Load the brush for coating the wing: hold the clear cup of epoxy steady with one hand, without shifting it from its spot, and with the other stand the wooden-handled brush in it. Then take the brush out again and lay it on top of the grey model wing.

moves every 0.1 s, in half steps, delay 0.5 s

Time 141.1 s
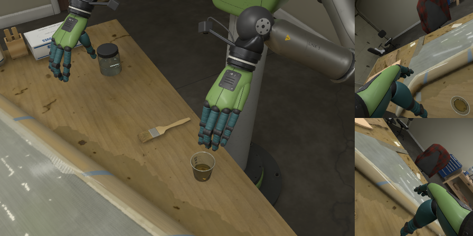C546 R427657458500600500446500416096t515488623i521606624m504606625r487607622l472604602e433647555 L518648392500600499554500584096t515512623i521394624m504394625r487393622l472396602e608636419

hold
Rm500498500
Ri498500500m500481499r500489501l500498501
Ri496500500m500456485r500458494l502476507
Ri495500500m502445462r502437467l506446496
Rm502458456r503449447l507439468
Ri498500500m502482469r502476456l505461455
Rr501496479l501489465
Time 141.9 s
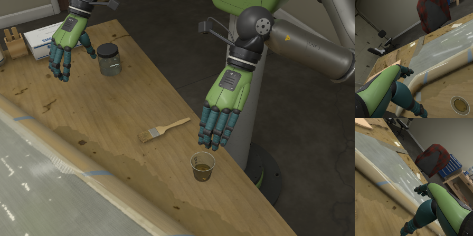C546 R427657458500600500446500416096t515488623i521606624m504605625r487606622l472604602e433647555 L518648392500600499554500584096t515512623i521394624m504394625r487393622l472396602e608636419

Rm500499494l500501483
Ri500499500m500500495r500501495
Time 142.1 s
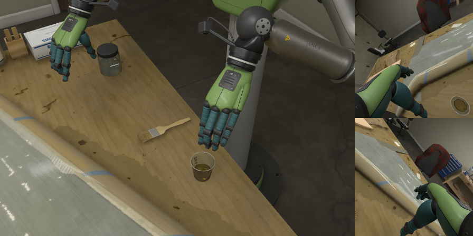C546 R427657458500600500446500416086t515488623i518605624m504573618r487578620l473590608e433647555 L518648392500600499554500584096t515512623i521394624m504394625r487393622l472396602e608636419

R515514501500492504500t500506501i500494501r500501496l501500497 L510516507503494508500
R538534501500480509500t500511501i500489501 L522540520505488521500
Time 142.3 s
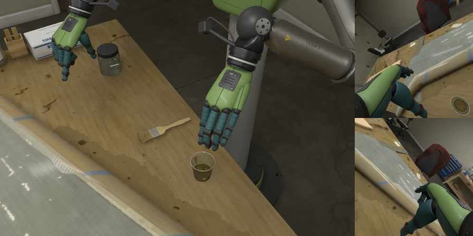C546 R427657458500600500446500416072t515488623i516604624m506545585r490540580l478542587e433647555 L518648392500600499554500584096t515512623i521394624m504394625r487393622l472396602e608636419

R559554502502468514500t500512501i499485498 L534560530509482531500
R574568503502460519500t500511499i499486492 L540574536510476538500
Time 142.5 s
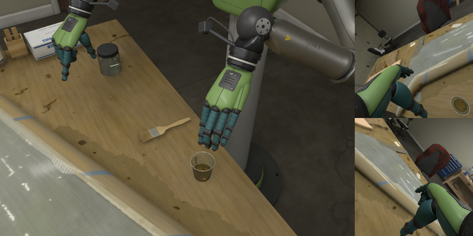C546 R427657458500600500446500416072t515488623i516605624m506544579r490539570l478539564e433647555 L518648392500600499554500584096t515512623i521394624m504394625r487393622l472396602e608636419

R581574502500458522500t500511494i500487485 L544578537511474541500
R585576504500456522500t500513485i501489485 L545580540511474541500
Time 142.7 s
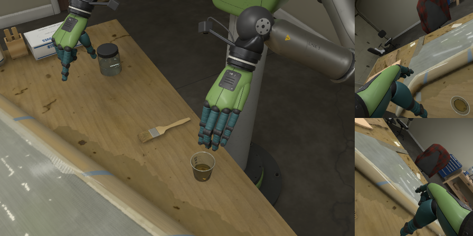C546 R428657458500600500447500415071t515488623i516604624m506544575r490540568l478539560e433647555 L518648392499600500554501584096t515512623i521394624m504394625r487393622l472396602e608636419

R582574505501456521500t501511484i502490491 L543578539511476541500
R578574505501458521500t501508488i501497497 L541576538510476538500e588494561
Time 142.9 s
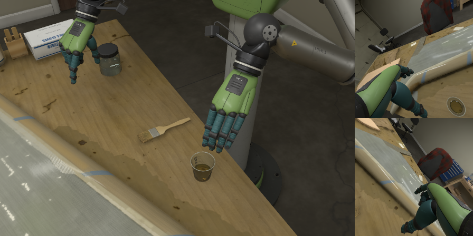C546 R433661458496600500455498411059t515496624i516596625m506544574r490540566l479539560e434649556 L520653395490599502549503587096t515512623i521394624m504394625r487393622l472396602e613639421

R581576504501456521500i500497500 L543580539512476539500
R581576504501456521500t500503498i500497499 L540582540511476541500
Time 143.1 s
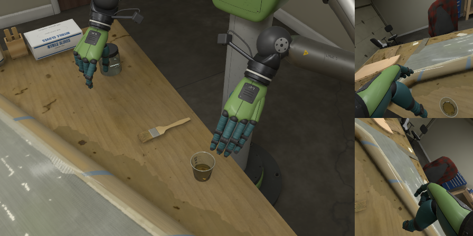C546 R441669458488599499470495405047t515503624i515585620m506544574r490540566l479539560e436652559 L524662399475597503540507592096t515512623i521394624m504394625r487393622l472396602e624643426

R582576505501456521500t500504500i500499500 L529584537511476541500
R582576505501456521500t500505499i501496498m500500499r500500499l500500499 L512586526512474539500
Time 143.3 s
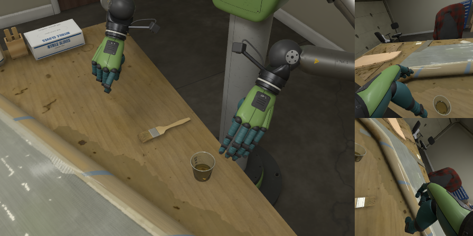C546 R450677459480598496486493401033t516512615i516578609m506544574r490540566l479539560e438656562 L528670403460592504530509595096t515512623i521394624m504394625r487393622l472396602e636645433

R576572504502460519500t500501500i500499500m501500500 L495584515511476537500
R564562505501466516500t500501500i500497500 L481578506510478534500
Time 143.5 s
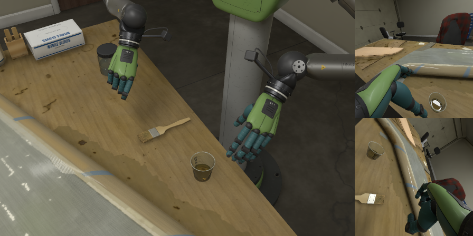C546 R458685459473596493503493400028t517517607i517575608m506544574r490540566l479539560e439659564 L532677408447585503521509597096t515512623i521394624m504394625r487393622l472396602e646644440

R543542503499476511500t500505499i501493499m500500498r500500498l500500498e506506496 L480558504507484526500e459576582
R519520503500488504500t500501500i500500501m499500500r500500501l500500501 L488526501
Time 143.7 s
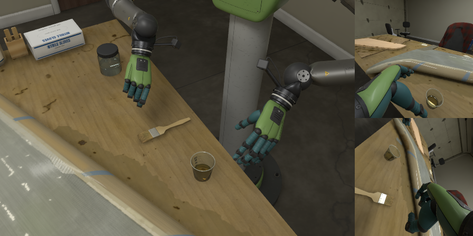C546 R467693460467594488520494402025t516518606i517573608m506544574r490540566l479539560e441662565 L535686412434575502511508599096t515512623i521394624m504394625r487393622l472396602e653646448

Rr500500501l500500501
Ri499504501 L500500500
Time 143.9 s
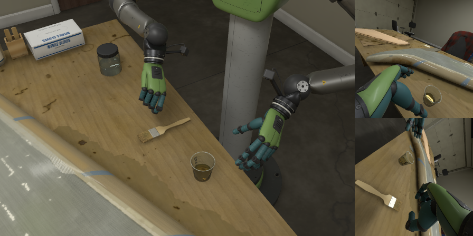C546 R475701460462591482536497407021t516521606i517572607m506544574r490540566l479539559e444665566 L535694414424565498501504600096t515512623i521394624m504394625r487393622l472396602e654656460

Rm500500501
hold
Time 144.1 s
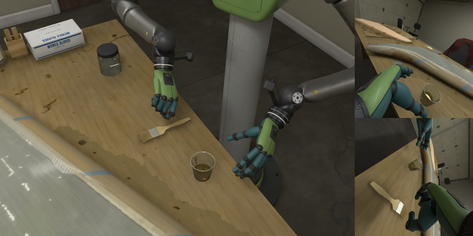C546 R482707461459589478547499411021t516521606i517570607m507544574r490540566l479539559e446667565 L533702415417555494494501600096t515512623i521394624m504394625r487393622l472396602e650668473

R502502501499500502500 L497502501
R514520507495500511500 L480510504
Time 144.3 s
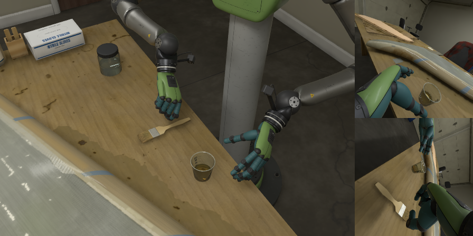C546 R483709461459588477549500413017t516524606i517568607m506544573r490540565l479539559e446667565 L532703415415553493492500600096t515512623i521394624m504394625r487393622l472396602e648672477

R527538513490502520500 L462520506
R534548517485502526500 L445528506
R532550516485500526500 L439532506
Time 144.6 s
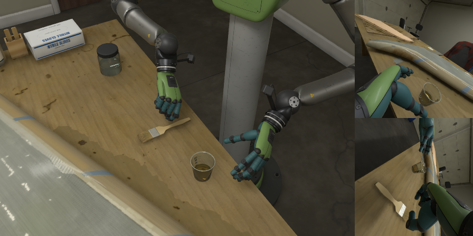C546 R483709461459588477549500413020t516522606i517571608m506544574r490540566l479539560e446667565 L532703415415553493492500600096t515512623i521394624m504394625r487393622l472396602e647672477

R525552512491500518500 L445530504
R514550507496500509500 L452528498
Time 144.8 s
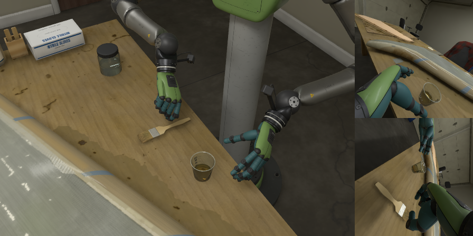C546 R483709461459588476549500413020t516522606i517571608m506544574r490540566l479539560e446667565 L532703415415553493492500600096t515512623i521394624m504394625r487393622l472396602e647672478

R507540504 L463524497
R502530501499500502500 L473516500
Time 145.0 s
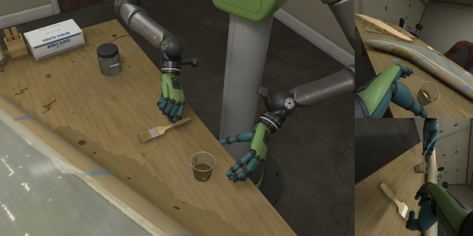C546 R485712462453584474549500413020t516522606i517571608m506544574r490540566l479539560e449670567 L528706415415553493492500600096t515512623i521394624m504394625r487393622l472396602e643676478

R498516499 L487508500e489504495
Ri500501500
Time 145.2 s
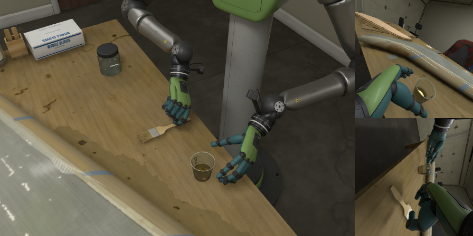C546 R489718464445577469548500413020t516522606i517571608m506544574r490540566l479539560e455675569 L521709416415553493492500600096t515512623i521394624m504394625r487393622l472396602e637680479

hold
hold
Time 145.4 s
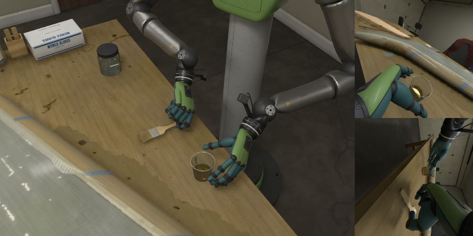C546 R490723464442575468548500412020t516522606i517571608m506544574r490540566l479539560e458678571 L516712415415553493492500600096t515512623i521394624m504394625r487393622l472396602e631683480

Rt501502500i500498501
R501506503t501505500i500496501
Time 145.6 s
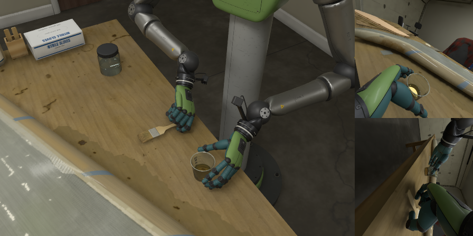C546 R490726464441574467548500412020t516522606i517571607m506544574r490540566l479539560e460679571 L513714415415553493492500600096t515512623i521394624m504394625r487393622l472396602e628685480

hold
Ri501495500
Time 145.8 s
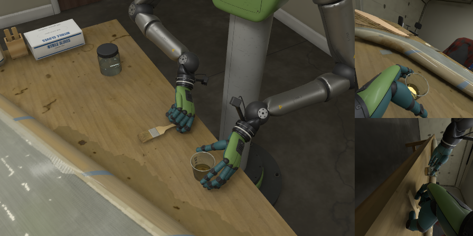C546 R490726464441574467548500412020t516522606i517570607m506544574r490540566l479539560e460679571 L512714415415553493492500600096t515512623i521394624m504394625r487393622l472396602e627685479

Rt501502500i501495500
Ri501495500
Rt501502500i501495500
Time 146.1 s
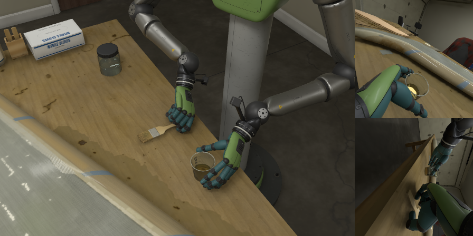C546 R490726464441574467548499412019t516523606i517570607m506544574r490540566l479539560e460679571 L512714415415553493492500600096t515512623i521394624m504394625r487393622l472396602e627685479

Rt500502500
Rt500503500i500495500
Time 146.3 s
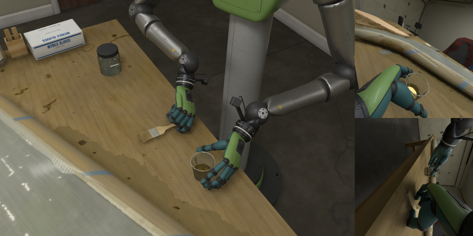C546 R491726464441574467548499412015t517526606i517569608m506544574r490540566l479539560e460679571 L512714415415553493492500600096t515512623i521394624m504394625r487393622l472396602e627685479

hold
Rt500503500i500495500
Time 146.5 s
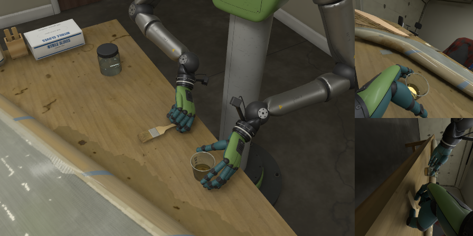C546 R491726464441574467548499412013t517528606i517567608m506544574r490540566l479539560e460679571 L512714415415553493492500600096t515512623i521394624m504394625r487393622l472396602e627685479

hold
Rt500502500i500495500
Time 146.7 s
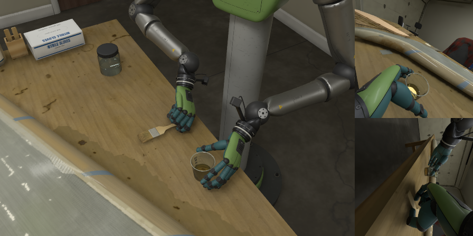C546 R491726464441574467548499412011t517528606i517566608m506544574r490540566l479539560e460679571 L512714415415553493492500600096t515512623i521394624m504394625r487393622l472396602e627685479

Rt500502500
Rt500502500i500495500
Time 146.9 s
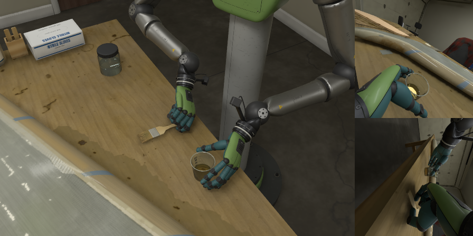C546 R491726464441574467548499412009t517530606i518565608m506543574r490540566l479539560e460679571 L512714415415553493492500600096t515512623i521394624m504394625r487393622l472396602e627685479

Rt500498500i500499500
Rt501504498i501494497m500500498r500500499l500500499
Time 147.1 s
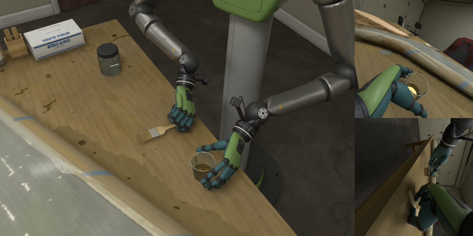C546 R491726464441574467548499412007t517531606i518563608m506543574r490540566l479539560e460679571 L512714415415553493492500600096t515512623i521394624m504394625r487393622l472396602e627685479

Rt502511494i503488493m500500497r500500497l501500497
Rt502516492i503484491m500500497
Ri503485492m500500497r500500497
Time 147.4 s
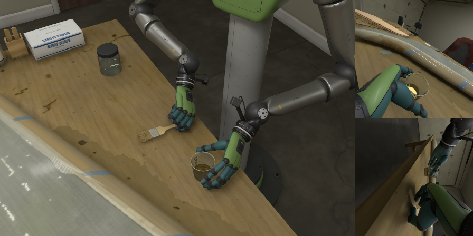C546 R491726464441574467548499412005t517533606i518562608m506543574r490540566l479539560e460679571 L512714415415553493492500600096t515512623i521394624m504394625r487393622l472396602e627685479

Ri501485492m500500497r500500497l501500498
Rm500500497l501500498
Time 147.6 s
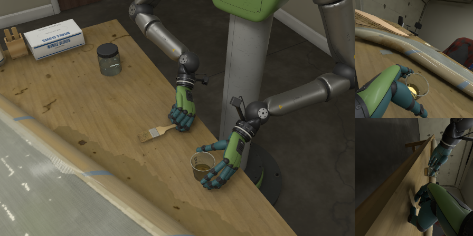C546 R491726464441574467548499412005t517532606i518562608m506543574r490540566l479539560e460679571 L512714415415553493492500600096t515512623i521394624m504394625r487393622l472396602e627685479

Rt503516491m500500497r500500497l500500498
R496504503m500500497r500500497l500500498 Lt500498501i500502501m500503500r500503500l500502501
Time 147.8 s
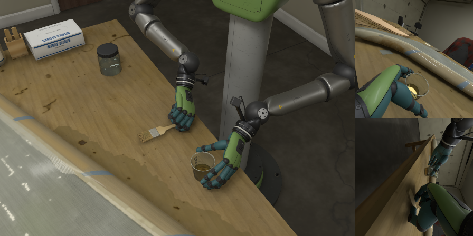C546 R491726464441574467548499412004t518534605i519561607m506544572r490540564l479539558e460679571 L512714415415553493492500600096t515512623i521394624m504394625r487393622l472396602e627685479

R500490500501500498500 Lt500492501i500508501m500508500r500508500l500506503
R503468495501502494500m500500497r500501497l500501498 Lt500489501i500511501m500512500r500512500l500508504
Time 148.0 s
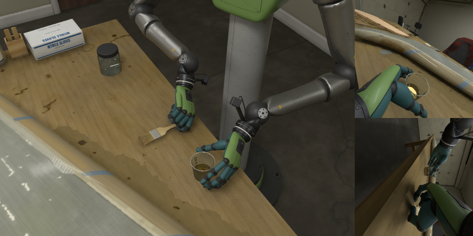C546 R491726464441574467548499412003t517534606i519560607m506544570r490540563l479539557e460679571 L512714415415553493492500600096t515512623i521394624m504394625r487393622l472396602e627685479

R518444478499508479500t502514492i502486493l500501498 Lt500488500i500513500m500512500r500512500
R529430463500514464500t501510495i501491496m500501497e501498458 Lt500488500i500511500m500512500r500512500l500504502
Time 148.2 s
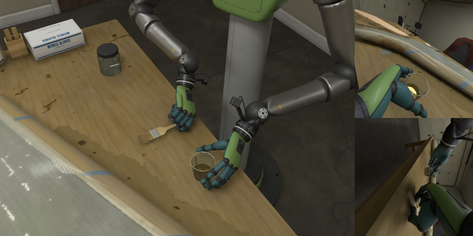C546 R491726464441574467548499412003t517534606i518561607m506544568r490540561l479539555e460679571 L512714415415553493492500600096t515512623i521394624m504394625r487393622l472396602e627685479

R534418454500518455500t500507496i501493497r499501499l500501499e503498448 Lt500487500i500512500m500512500r500512500l501507503
R533414452499520453500l500501499e510500445 Lt500487500i500512500m500512500r500512500l501512503
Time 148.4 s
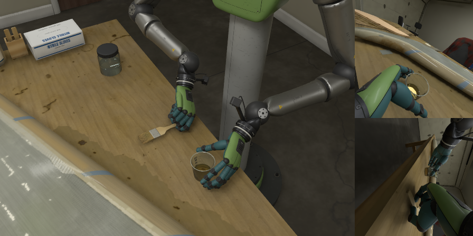C546 R491726465441574467548500412003t517534606i519561607m506544566r490540559l479539554e460679571 L512714415415553493492500600096t515511623i521396625m504395625r488395622l472397603e627685479

R528416452499520453500r500501499 Lt500496500i500501500m500501500r500505500
R524418452500518451500r500502499l500501499 Lt500493500i500502500m500499500r500503500l500508500
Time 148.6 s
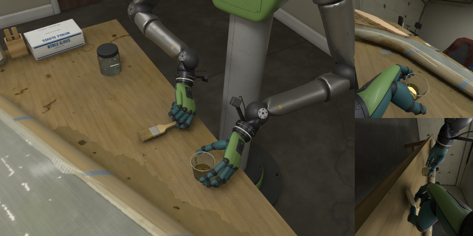C546 R491722464444576468547498412004t518534606i518560607m506544565r490540558l479540553e459678571 L512714415415553493492500600084t515503624i521404626m504404625r488403622l472402606e627685479

R519420452500518451500
R515424452499518453500 Lt500493500i500505500m500501500r500502500
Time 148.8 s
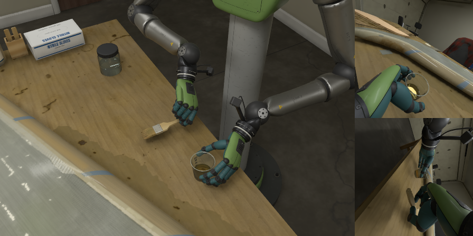C546 R496714459454584471541491409004t518533607i518560607m506544563r490540557l479540552e459678567 L512714415415553493492500600069t515496624i521412625m504411625r488411622l472404607e627685479

R511430452497520452500 Li500506500m500502500r500502500l500501500
R507440454497520452500e517498461 Lr500502500
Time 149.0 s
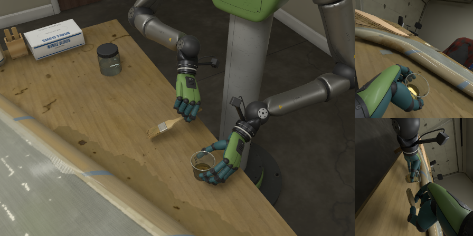C546 R500705454468591474532484406004t518533606i518560607m506545563r490541557l478541551e460678561 L512714415415553493492500600057t515490624i521417626m504418625r488418622l473413609e627685479

R504448455500520451500e499486466 Lm500502500r500502500l500502500
R502454456499518453500e495484471 Lt501493500i500506500
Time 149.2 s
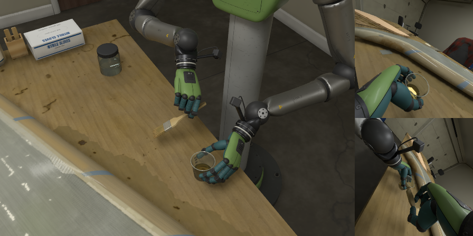C546 R503696449484596476522480405004t518533606i518560607m506545563r490542556l478542551e462678555 L512714415415553493492500600058t515488624i521416626m504416625r488419622l473418609e627685479

R499464457499518453500e491486478
R498472459497520452500e486482484
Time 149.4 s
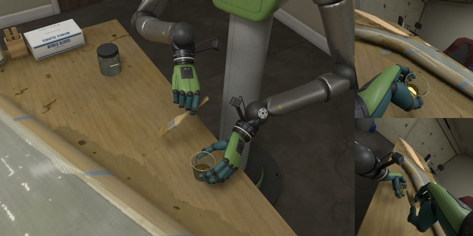C546 R505688444500597476511477403004t518533606i518560607m506545563r490543556l478542550e464678550 L512714415415553493492500600057t515488625i521416626m504416625r488420622l473418609e627685479

R496482458497520452500e489488490
R495492460498520450500t500508496e508502493
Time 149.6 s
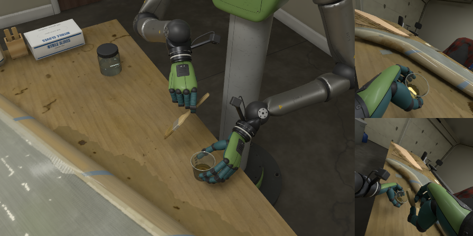C546 R506681439516596476499475403004t518533606i518560607m506545563r490543556l478542550e466678546 L512714415415553493492500600056t515488625i521417626m504417625r488421622l473419609e627685479

R497498461498520450500t500507496i501494497e511506496
R495504464498520450500t500508496i501493497e514508498
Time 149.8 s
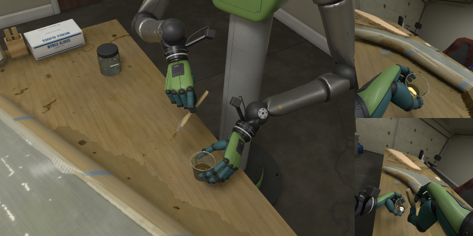C546 R507677434532591474488477403004t518533606i518560607m506545563r490543556l478542550e466676542 L512714415415553493492500600056t515488625i521417626m504417625r488421622l473420609e627685479

R494510466499518453500t500507496i501494497
R497514470500518455500
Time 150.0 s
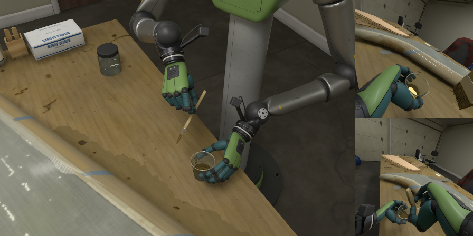C546 R507674429546584471477480405004t518533606i518560607m506545563r490543556l478542550e464674540 L512714415415553493492500600056t515488625i521417626m504417625r488421622l473420609e627685479

R498508481498512472500
hold
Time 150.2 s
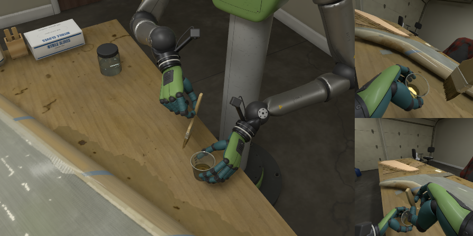C546 R508673424559574467467485407004t518533606i518560607m506545563r490543556l478542550e464674539 L512714415415553493492500600056t515488625i521417626m504417625r488421622l473420609e627685479

R500500500
hold
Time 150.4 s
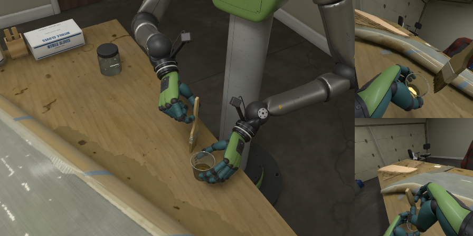C546 R508672421566565464460490409004t518533606i518560608m506545563r490543556l478542550e466675539 L512714415415553493492500600056t515488625i521417626m504417625r488421622l473420609e627685479

hold
hold
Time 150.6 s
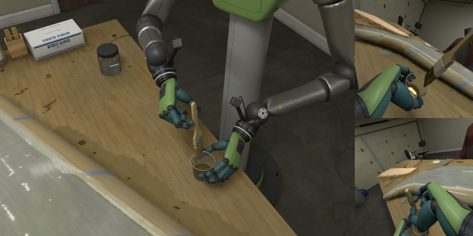C546 R508674417575551459452499412004t517533606i518560608m506545563r490543556l478542550e470677539 L512714415415553493492500600056t515488625i521417626m504417625r488421622l473420609e627685479

R502520501496498498500
R502542501494496495500
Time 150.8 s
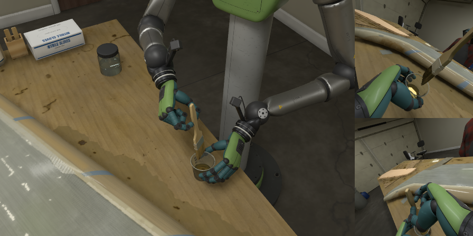C546 R507674417576550458451500413004t517533606i518560608m506545563r490543556l478542550e471678539 L512714415415553493492500600056t515488625i521417626m504417625r488421622l473420609e627685479

R496558504494496490500t501508496i501493497
R492562507490498488500t501507496i501494497
R489564508491498487500
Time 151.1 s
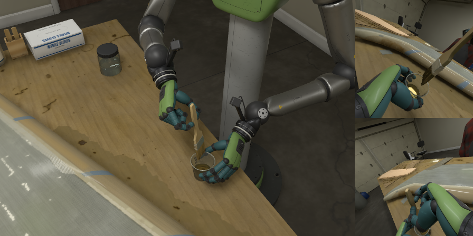C546 R507674417575550457451499413004t517533606i518560608m506545563r490543556l478542550e471678539 L512714415415553493492500600056t515488625i521417626m504417625r488421622l473420609e627685479

R488558507493500488500
R488548505494502490500
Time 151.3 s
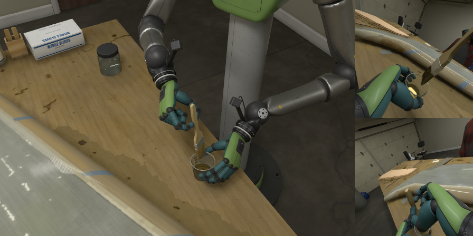C546 R508675417576549457452499412004t517533606i518560608m506545563r490543556l478542550e471678540 L512714415415553493492500600056t515488625i521417626m504417625r488421622l473420609e627685479

R491536505495500491500
R495518502498500495500
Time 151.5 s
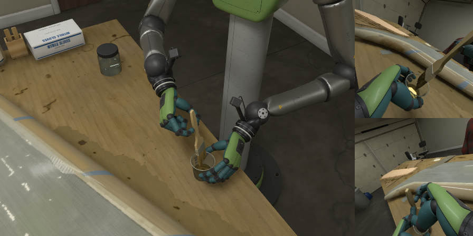C546 R508681417578546458453498412004t517533606i518560608m506545563r490543556l478542550e471679542 L512714415415553493492500600056t515488625i521417626m504417625r488421622l473420609e627685479

hold
hold
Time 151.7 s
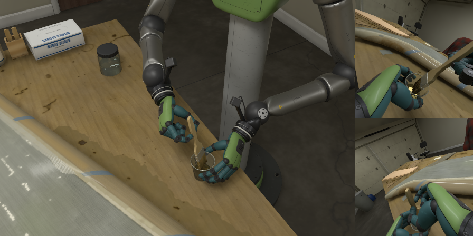C546 R507688418581540457454497411004t517533606i518560608m506545563r490543556l478542550e471680545 L512714415415553493492500600056t515488625i521417626m504417625r488421622l473420609e627685479

hold
Rt501505497i501495498
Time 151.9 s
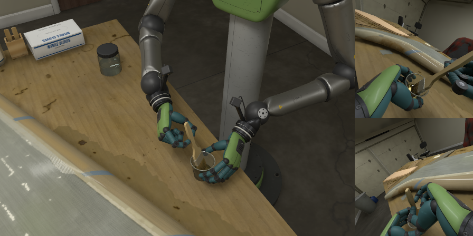C546 R505693419582536455453497412004t518533606i518560608m506545563r490543556l478542550e471681547 L512714415415553493492500600056t515488625i521417626m504417625r488421622l473420609e627685479

Rt500502499i500498499
Rt500499500i500501500
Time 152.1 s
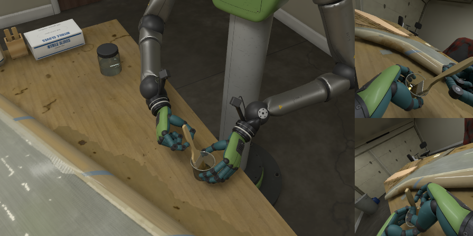C546 R505695419583534455453497412004t518533606i518560608m506545563r490543556l478542550e471681547 L512714415415553493492500600056t515488625i521417626m504417625r488421622l473420609e627685479

Rt500498500
Rt500497501i500502500
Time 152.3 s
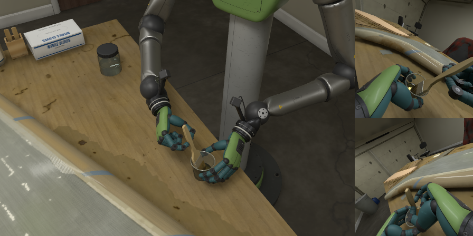C546 R505695419583534455453497412004t518533606i518560608m506545563r490543556l478542550e471681547 L512714415415553493492500600056t515488625i521417626m504417625r488421622l473420609e627685479

Rt500495501i500505500m500499502r500499502l500499501
Rt499491500i499510500m500499506r500499504l500499503
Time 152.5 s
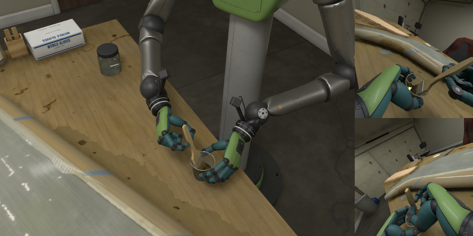C546 R505695419583534455453497412004t518533606i518560608m506545563r490543556l478542550e471681547 L512714415415553493492500600056t515488625i521417626m504417625r488421622l473420609e627685479

Rt499491500i498511500m500498507l501498506
Rt499493501m500499507r500499506l501499504
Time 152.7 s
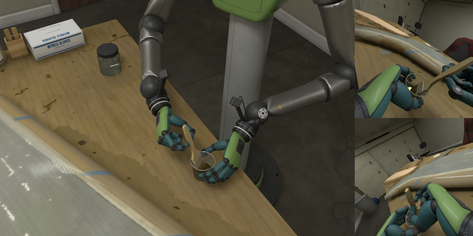C546 R505695419583534455453498412005t518533606i518561608m506545563r490543556l478542550e471681547 L512714415415553493492500600056t515488625i521417626m504417625r488421622l473420609e627685479

Rt499497500m500500506
Rt500499500m500501504r500500503l500500502
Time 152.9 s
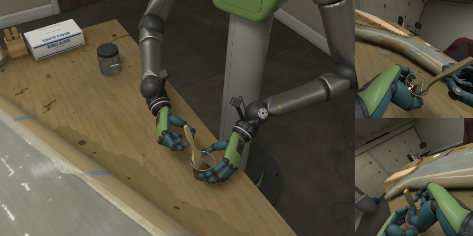C546 R505695419583534455453498412007t518531606i518561608m506545563r490543556l478542550e471681547 L512714415415553493492500600056t515488625i521417626m504417625r488421622l473420609e627685479

Rr500500502
Rr500500502
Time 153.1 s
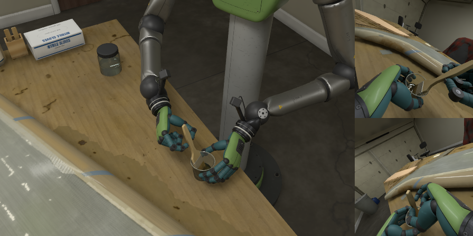C546 R505695419583534455453498412013t517527607i518566608m506544565r490542558l478541552e471681547 L512714415415553493492500600056t515488625i521417626m504417625r488421622l473420609e627685479

Rl500500502
Rr500499501
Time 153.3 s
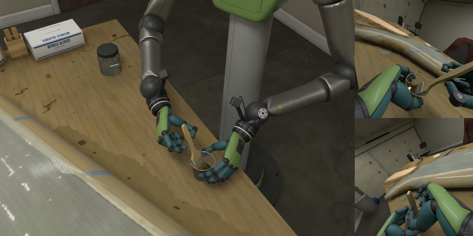C546 R505695419583534455453497412021t517522607i517573608m506542570r490541560l478540555e471681547 L512714415415553493492500600056t515488625i521417626m504417625r488421622l473420609e627685479

R502500501t500503500i500497500r500499501l501499502
R504502502495504497500t501505500i501495500
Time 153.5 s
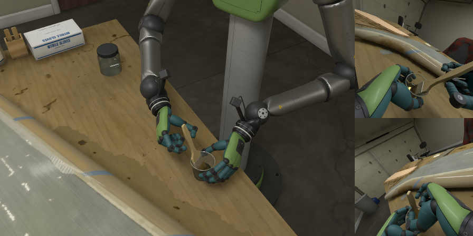C546 R505695419583534455453498412023t516521607i516574608m506543573r490541563l478540556e471681547 L512714415415553493492500600056t515488625i521417626m504417625r488421622l473420609e627685479

R504502504491508496500i501495500
R503502504i500495500
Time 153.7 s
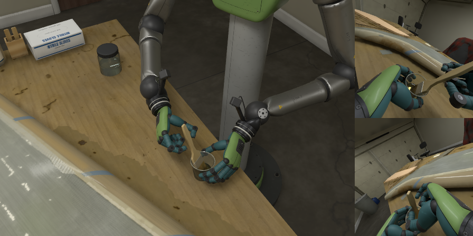C546 R505695419583534455453498412023t517520607i516574608m506543574r490541564l478540557e471681547 L512714415415553493492500600056t515488625i521417626m504417625r488421622l473420609e627685479

Rt500502500i500495500
R500500500i501495500
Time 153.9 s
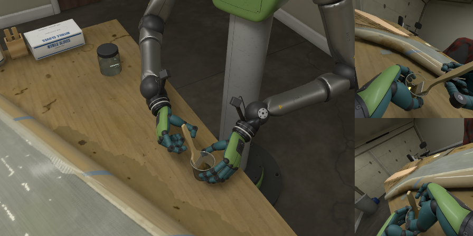C546 R505695419583534455453497412023t517520607i516574608m506543574r490541565l478540559e471681547 L512714415415553493492500600056t515488625i521417626m504417625r488421622l473420609e627685479

Rt500502500i501495500
Rt500503500i501495500
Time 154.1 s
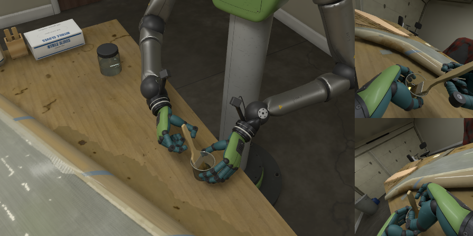C546 R505695419582532454452497412020t517523607i517571608m506543574r490540566l479539560e472681547 L512714415415553493492500600056t515488625i521417626m504417625r488421622l473420609e627685479

Rt500504500i500495500
Rt500504500i500495500
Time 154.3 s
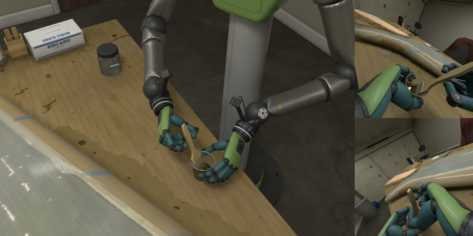C546 R505695419582530451450495414016t518525607i517568608m506543574r490540566l479539560e473682549 L512714415415553493492500600056t515488625i521417626m504417625r488421622l473420609e627685479

Rt500504500i500495500
Rt500501499i500499499
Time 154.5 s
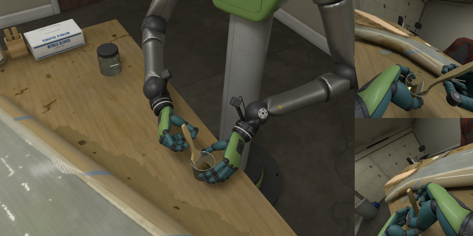C546 R505695419582530451450495414013t517526607i517565608m506543574r490540566l479539560e473682549 L512714415415553493492500600056t515488625i521417626m504417625r488421622l473420609e627685479

Rt501503497i501496497r500500499l500500499
Rt501507496i502492495m500500497r500500497l500500497
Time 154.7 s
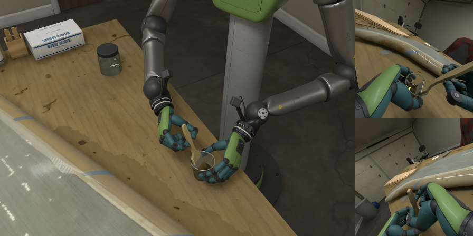C546 R505695419582530451450495414010t517528607i518562608m506543574r490540566l479539560e473682549 L512714415415553493492500600056t515488625i521417626m504417625r488421622l473420609e627685479

Rt501511495i502489494
R500498500m500500497r500500497l501500497
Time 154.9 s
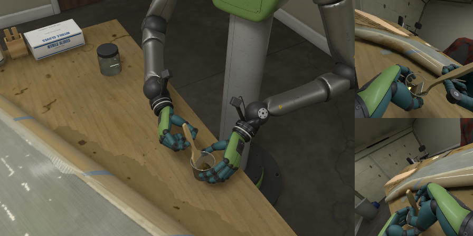C546 R505695419582530451450495414007t517530607i518560608m506543574r490540566l479539560e473682549 L512714415415553493492500600056t515488625i521417626m504417625r488421622l473420609e627685479

R503482499502500501500t500511495i502487494m500500497r500500497l501501497
R505462498504500506500m500500497r500500497
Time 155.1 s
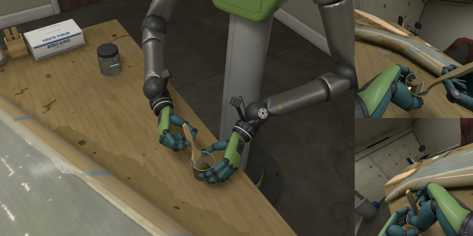C546 R505695419582530451450495414006t517531607i518559609m506543574r490540566l479539560e473682549 L512714415415553493492500600056t515488625i521417626m504417625r488421622l473420609e627685479

R507442495506500510500t501510495i503487493m500500497r500500497l500500498
R510426494506500514500i503487492m500500497r500500497l500500498
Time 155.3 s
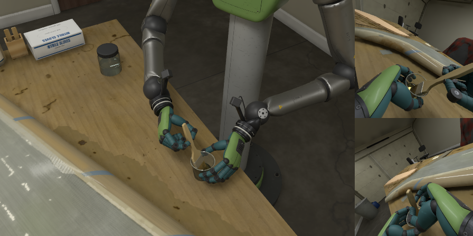C546 R505696419582530451450495414005t518532606i519559608m506543573r490540565l479539559e473682549 L512714415415553493492500600056t515488625i521417626m504417625r488421622l473420609e627685479

R517410493508496524500
R521402488508492533500m500500497r500501498l500501498
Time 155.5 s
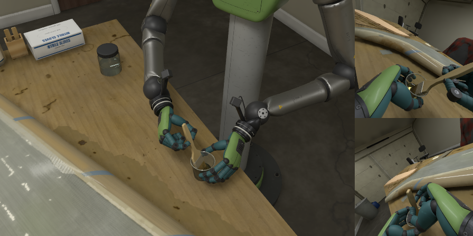C546 R505695419582530451450495414004t518532606i518559608m506543571r490540563l479539557e473682549 L512714415415553493492500600056t515488625i521417626m504417625r488421622l473420609e627685479

R503426479506488541500
R482456473506482547500
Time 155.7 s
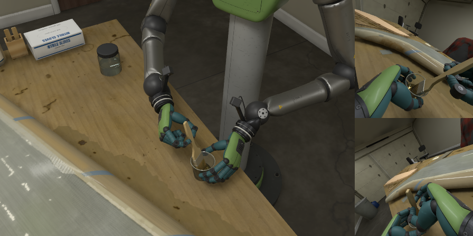C546 R506692419581532451450495414004t517532607i518559609m506543569r490540561l479540555e473682548 L512714415415553493492500600056t515488625i521417626m504417625r488421622l473420609e627685479

R463482471506482550500t503510495m500501498r499501499l500501499
R459496471505482549500
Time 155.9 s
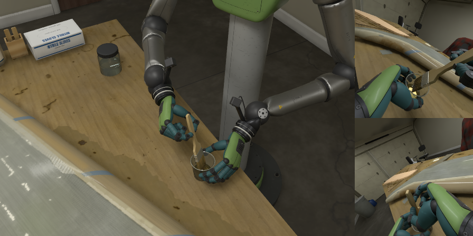C546 R507684419579538452450495413003t518533606i522558609m506544567r491540559l479540554e473682547 L512714415415553493492500600056t515488625i521417626m504417625r488421622l473420609e627685479

R456504472505482549500
R452508474506482547500i497487492m500501500r500502499
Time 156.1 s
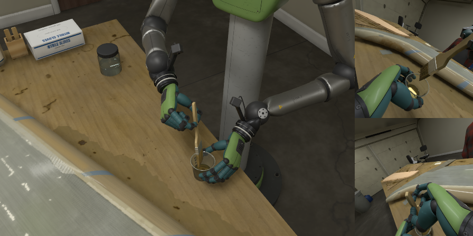C546 R509674418575548455453492412003t517533606i524558609m506544566r491540558l479540553e473680542 L512714415415553493492500600056t515488625i521417626m504417625r488421622l473420609e627685479

R450512475507482548500
R449520477506482550500
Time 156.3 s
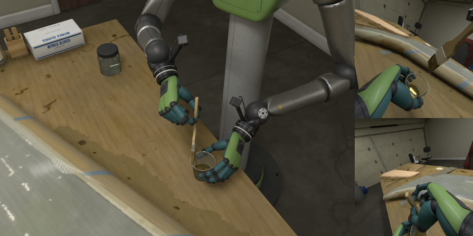C546 R507669415568562461461486409003t517533606i524558609m506544564r491540557l479541552e467673535 L512714415415553493492500600056t515488625i521417626m504417625r488421622l473420609e627685479

R449528477505482549500
R447534481505484549500
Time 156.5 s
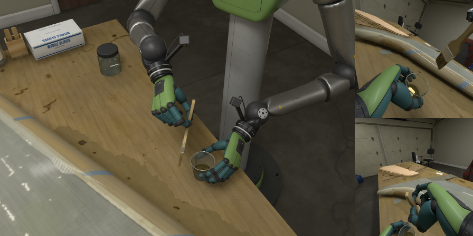C546 R502669412558574466470481406003t517533606i524558609m506544563r490541557l478541551e462667530 L512714415415553493492500600056t515488625i521417626m504417625r488421622l473420609e627685479

R442540482505484549500t503510494i500487491
R438548485505482549500
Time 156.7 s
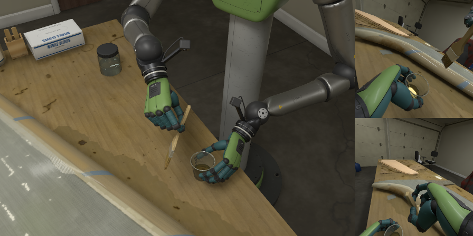C546 R497671409546584471481478404003t517533606i523558609m506545563r490542556l478541551e459660526 L512714415415553493492500600056t515488625i521417626m504417625r488421622l473420609e627685479

R434554485506482547500
R430558488506484547500e499478484
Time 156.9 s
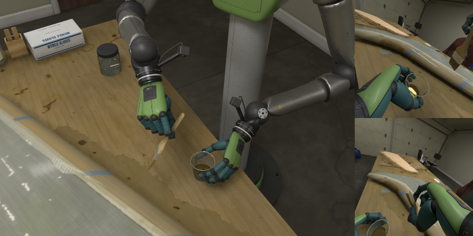C546 R491673407531592476492478403004t518533607i521558609m506545563r490543556l478541551e457655522 L512714415415553493492500600056t515488625i521417626m504417625r488421622l473420609e627685479

R426560488505484549500
R422562491505482549500
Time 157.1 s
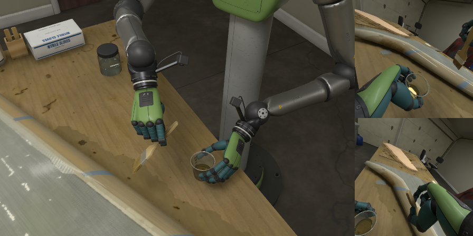C546 R485677404515597479502479402004t518533607i521558609m506545563r490543556l478541551e456651520 L512714415415553493492500600056t515488625i521417626m504417625r488421622l473420609e627685479

R424562491506482547500
R425560494504486542500
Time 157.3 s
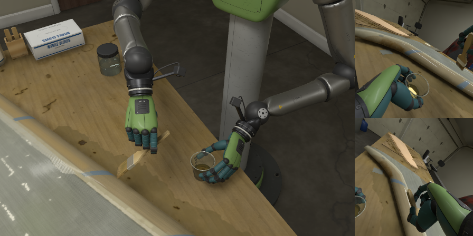C546 R477683403498598481512481403004t519533607i520559609m506545563r490543556l478541551e455648518 L512714415415553493492500600056t515488625i521417626m504417625r488421622l473420609e627685479

R438560494503490530500
R459556493501494516500
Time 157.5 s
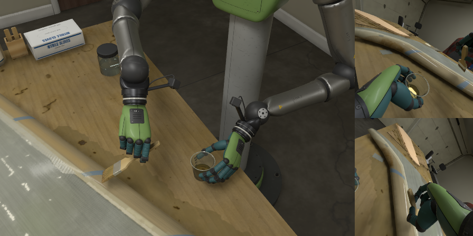C546 R469689401482597482521486403005t520532607i520558609m506545563r490543556l478541551e455646516 L512714415415553493492500600056t515488625i521417626m504417625r488421622l473420609e627685479

R479544494
R488532496499500502500
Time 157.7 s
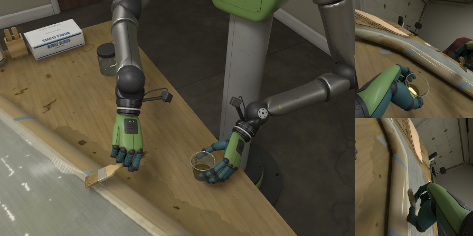C546 R460696400465592482530493405005t520532607i520558609m506545563r490543556l478541551e456645514 L512714415415553493492500600056t515488625i521417626m504417625r488421622l473420609e627685479

R495516497
R498506499
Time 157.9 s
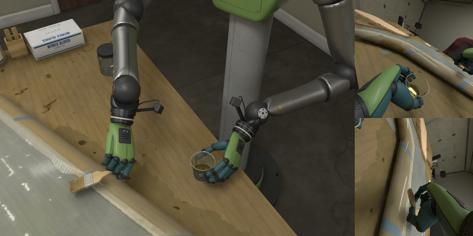C546 R451702399452585481536500407005t520532607i520558609m506545563r490543556l478541551e458645513 L512714415415553493492500600056t515488625i521417626m504417625r488421622l473420609e627685479

hold
hold
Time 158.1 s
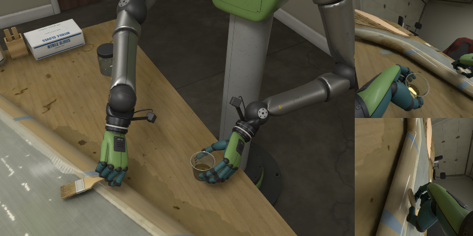C546 R446708398446582480538503408005t520532607i520558609m506545563r490543556l478541551e461645511 L512714415415553493492500600056t515488625i521417626m504417625r488421622l473420609e627685479

Rt501508497i501490494 Lt500494500i500504500r500501500
Rt500503499i500496498 Lt500498500i500501500
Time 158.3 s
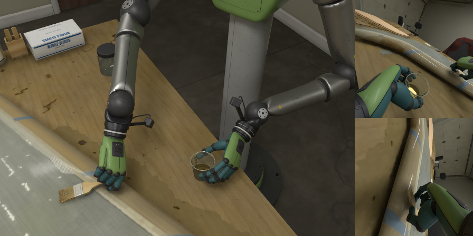C546 R445712398446582480538503408005t520532607i520558609m506545563r490543556l478541551e464646509 L512714415415553493492500600056t515488625i521417626m504417625r488421622l473420609e627685479

Rt500499500i500501500 L503500499t500501500i500499500m500499500r500499500
Rt500499500 Lt500501500i500499500m500498500r500498500l500498500
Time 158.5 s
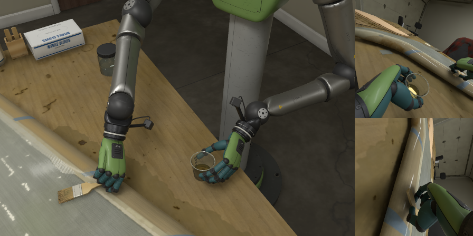C546 R444713397446582480538503408005t520532607i520558609m506545563r490543556l478541551e464646509 L512714415415553493492500600056t515488625i521417626m504417625r488421622l473420609e627685479

Rt500498500i500502500 L500500500t500502500i500498500m500497500r500497500l500497500
Rt500497500i500502500 Lt500502500i500497500m500497500r500497500l500496500
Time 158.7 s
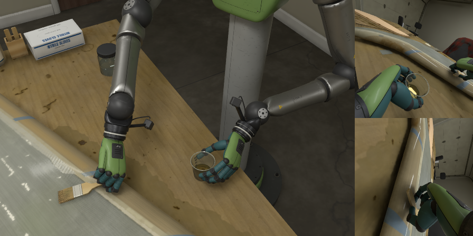C546 R444713397446582480538503408005t520532607i520558609m506545563r490543556l478541551e464646509 L512714415415553493492500600056t515488625i521417626m504417625r488421622l473420609e627685479

Rt499494499i499507499m500499502r500499501l500499501 Lt500507500i500494500m500494500r500493500l500493500
Rt498492498i498512499m500499505r500497503l501498503 Lt500511500i500489500m500490500r500486500l501489499
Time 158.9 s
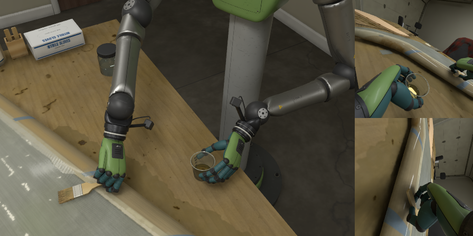C546 R444713397446582480538503408005t520532607i520558609m506545563r490543556l478541551e464646509 L512714415415553493492500600056t515488625i521417626m504417625r488421622l473420609e627685479

Rt497490500i498513499m500498507r500498506l501498505 Lt500515500i500486500m500486500r500482500l500488497
Ri498509500m500499507r500499504 Lt500515499i500486499m500486500r500483500l500489496
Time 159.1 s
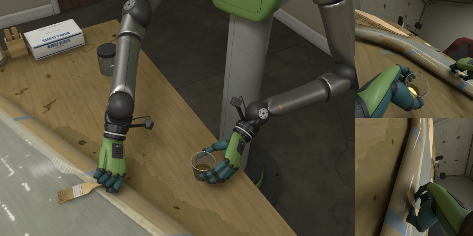C546 R444713397446582480538503408007t520531607i520560609m506545563r490543556l478541551e464646509 L513714415415553493492500600058t515489625i521416626m504416625r488421622l473420609e628685479

Rm500500506r500500503 Li500493499l499490495
Rt499499500i499501500r500500502l500500502
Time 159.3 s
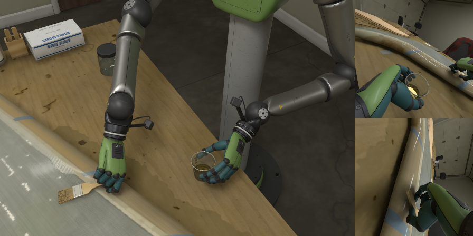C546 R444713397446582480538503408008t520530607i519561609m506545563r490543556l478541551e464646509 L512714415415553493492500600061t515490625i521414626m504415625r488419622l473417609e628685479

Rm500500502r500500502
Rm500500501r500500502l500500502
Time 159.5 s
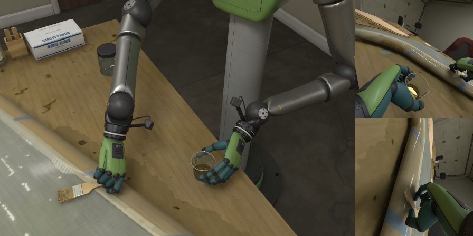C546 R444713397446582480538503408016t519525606i519567608m506544565r490541557l478540552e464646509 L512714415415553493492500600072t515496625i521409626m504410626r488412622l472411609e628685479

Rr500500502l500500502
R500498500r500500502
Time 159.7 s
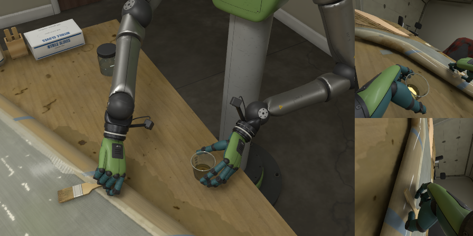C546 R444713397446582480538503408023t518520606i518573608m506543569r490540560l479539555e464646509 L512714415415553493492500600088t515504625i521400626m504402626r487403622l473405607e628685479

Rr500500502
Rl500500501
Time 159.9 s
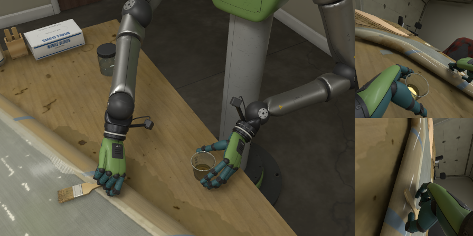C546 R444713397446582480538503408027t517518607i517576608m506544573r490540562l479539556e464646509 L512714415415553493492500600096t515510624i521396625m504396626r487396622l472400605e628685479

R500496500 L504498500
R501478503 L515492501
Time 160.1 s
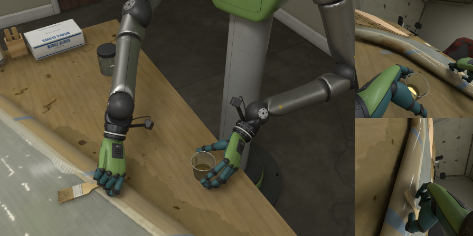C546 R444713397446582480538503408026t516518607i516575608m506543574r490540563l479539557e464646509 L512714415415553493492500600096t515510624i521396625m504396626r487396622l473400605e628685479

R503458508 L529484501
R508444524 L544472502
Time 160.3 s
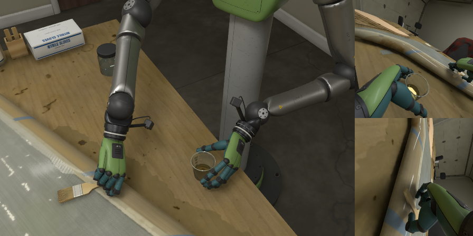C546 R444712397446582480538503408026t516518607i516575608m506544574r490540565l478539559e464646509 L512714415415553493492500600096t515510624i521396625m504396626r487396622l473400605e628685479

R515438541e438488549 L555466502
R522440555 L563462504
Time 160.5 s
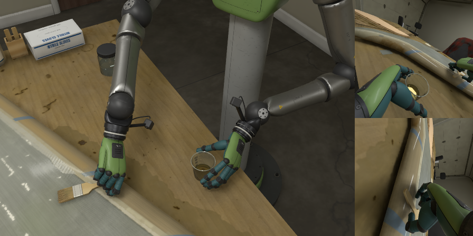C546 R444712397446582480538503408026t516518607i516575608m506544574r490540566l478539559e464646509 L512714415415553493492500600096t515510624i521396625m504396626r487396622l473400605e628685479

R524448563 L565462503
R524460561 L556466503
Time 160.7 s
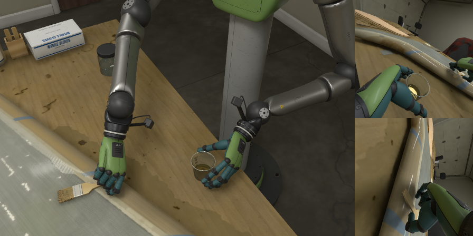C546 R445711398446582480538503408026t516518607i516575608m506544574r490540566l478539560e463646510 L514714415415553493492500600096t515510624i521396625m504396626r487396622l473400605e629684479

R520468550 L546472502
R513482529 L527484500
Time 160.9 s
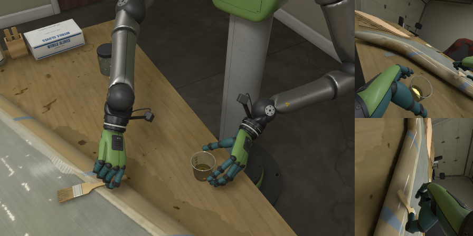C546 R445704400446582480538503408026t516518607i516575608m506544574r490540566l478539560e458645514 L518711415415553493492500600096t515510624i521396625m504396626r487396622l473400605e634682479

R504494511 Le509492495
hold
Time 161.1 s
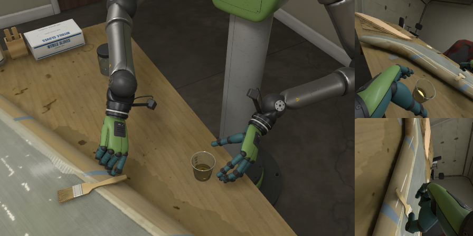C546 R447697406446581480538503408026t516518607i516575608m506544574r490540566l478539560e450644520 L525707416415553493492500600096t515510624i521396625m504396626r487396622l473400605e641678479

hold
hold
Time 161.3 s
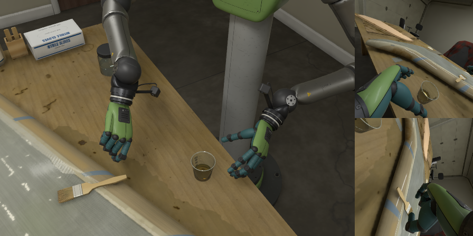C546 R450692412446581479538502408026t516518607i516575608m506544574r490540566l478539560e445644526 L531703417415553493492500600096t515510624i521396625m504396626r487396622l473400605e647673479

L500500500
hold
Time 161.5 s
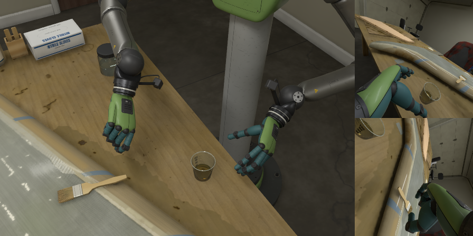C546 R451690416446581480538502408026t516518607i516575608m506544574r490540566l478539560e443644529 L535701417415553493492500600096t515510624i521396625m504396626r487396622l473400605e651670480

hold
hold
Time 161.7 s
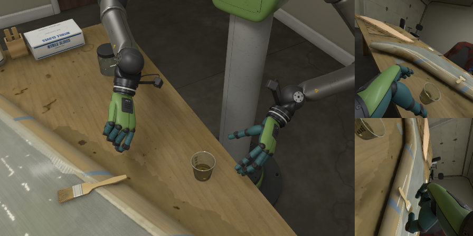C546 R451690416446582480538503408026t516518607i516575608m506544574r490540566l478539560e443644529 L535701417415553493492500600096t515510624i521396625m504396626r487396622l473400605e651670479

hold
hold
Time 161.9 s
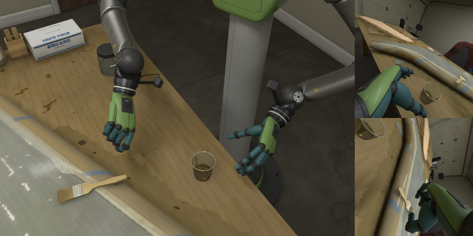C546 R451690416446582480538503408026t516518607i516575608m506544574r490540566l478539560e443644529 L535701417415553493492500600096t515510624i521396625m504396626r487396622l473400605e651670479

hold
hold
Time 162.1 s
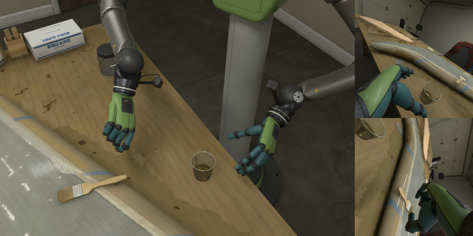C546 R451690416446582480538503408026t516518607i516575608m506544574r490540566l478539560e443644529 L535701417415553493492500600096t515510624i521396625m504396626r487396622l473400605e651670479

hold
hold
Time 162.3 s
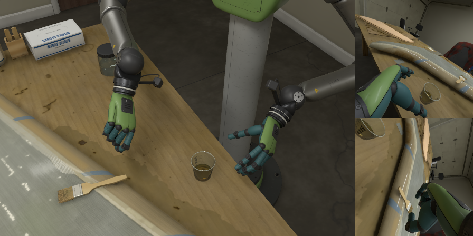C546 R451690416446582480538503408026t516518607i516575608m506544574r490540566l478539560e443644529 L535701417415553493492500600096t515510624i521396625m504396626r487396622l473400605e651670479

hold
hold
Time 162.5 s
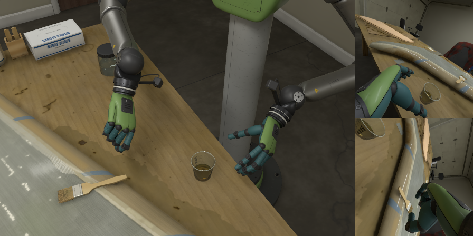C546 R451690416446582480538503408026t516518607i516575608m506544574r490540566l478539560e443644529 L535701417415553493492500600096t515510624i521396625m504396626r487396622l473400605e651670479

hold
hold
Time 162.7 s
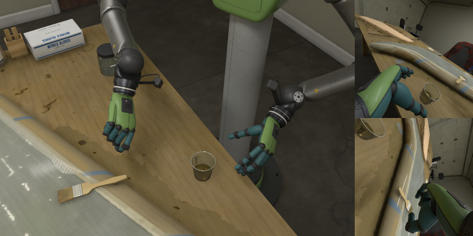C546 R451690416446582480538503408026t516518607i516575608m506544574r490540566l478539560e443644529 L535701417415553493492500600096t515510624i521396625m504396626r487396622l473400605e651670479

hold
hold
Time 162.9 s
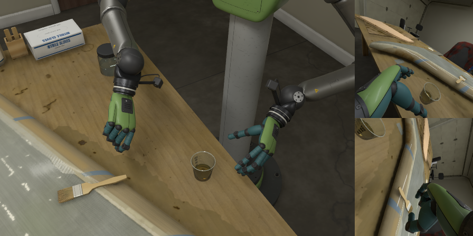C546 R451690416446582480538503408026t516518607i516575608m506544574r490540566l478539560e443644529 L535701417415553493492500600096t515510624i521396625m504396626r487396622l473400605e651670479

done
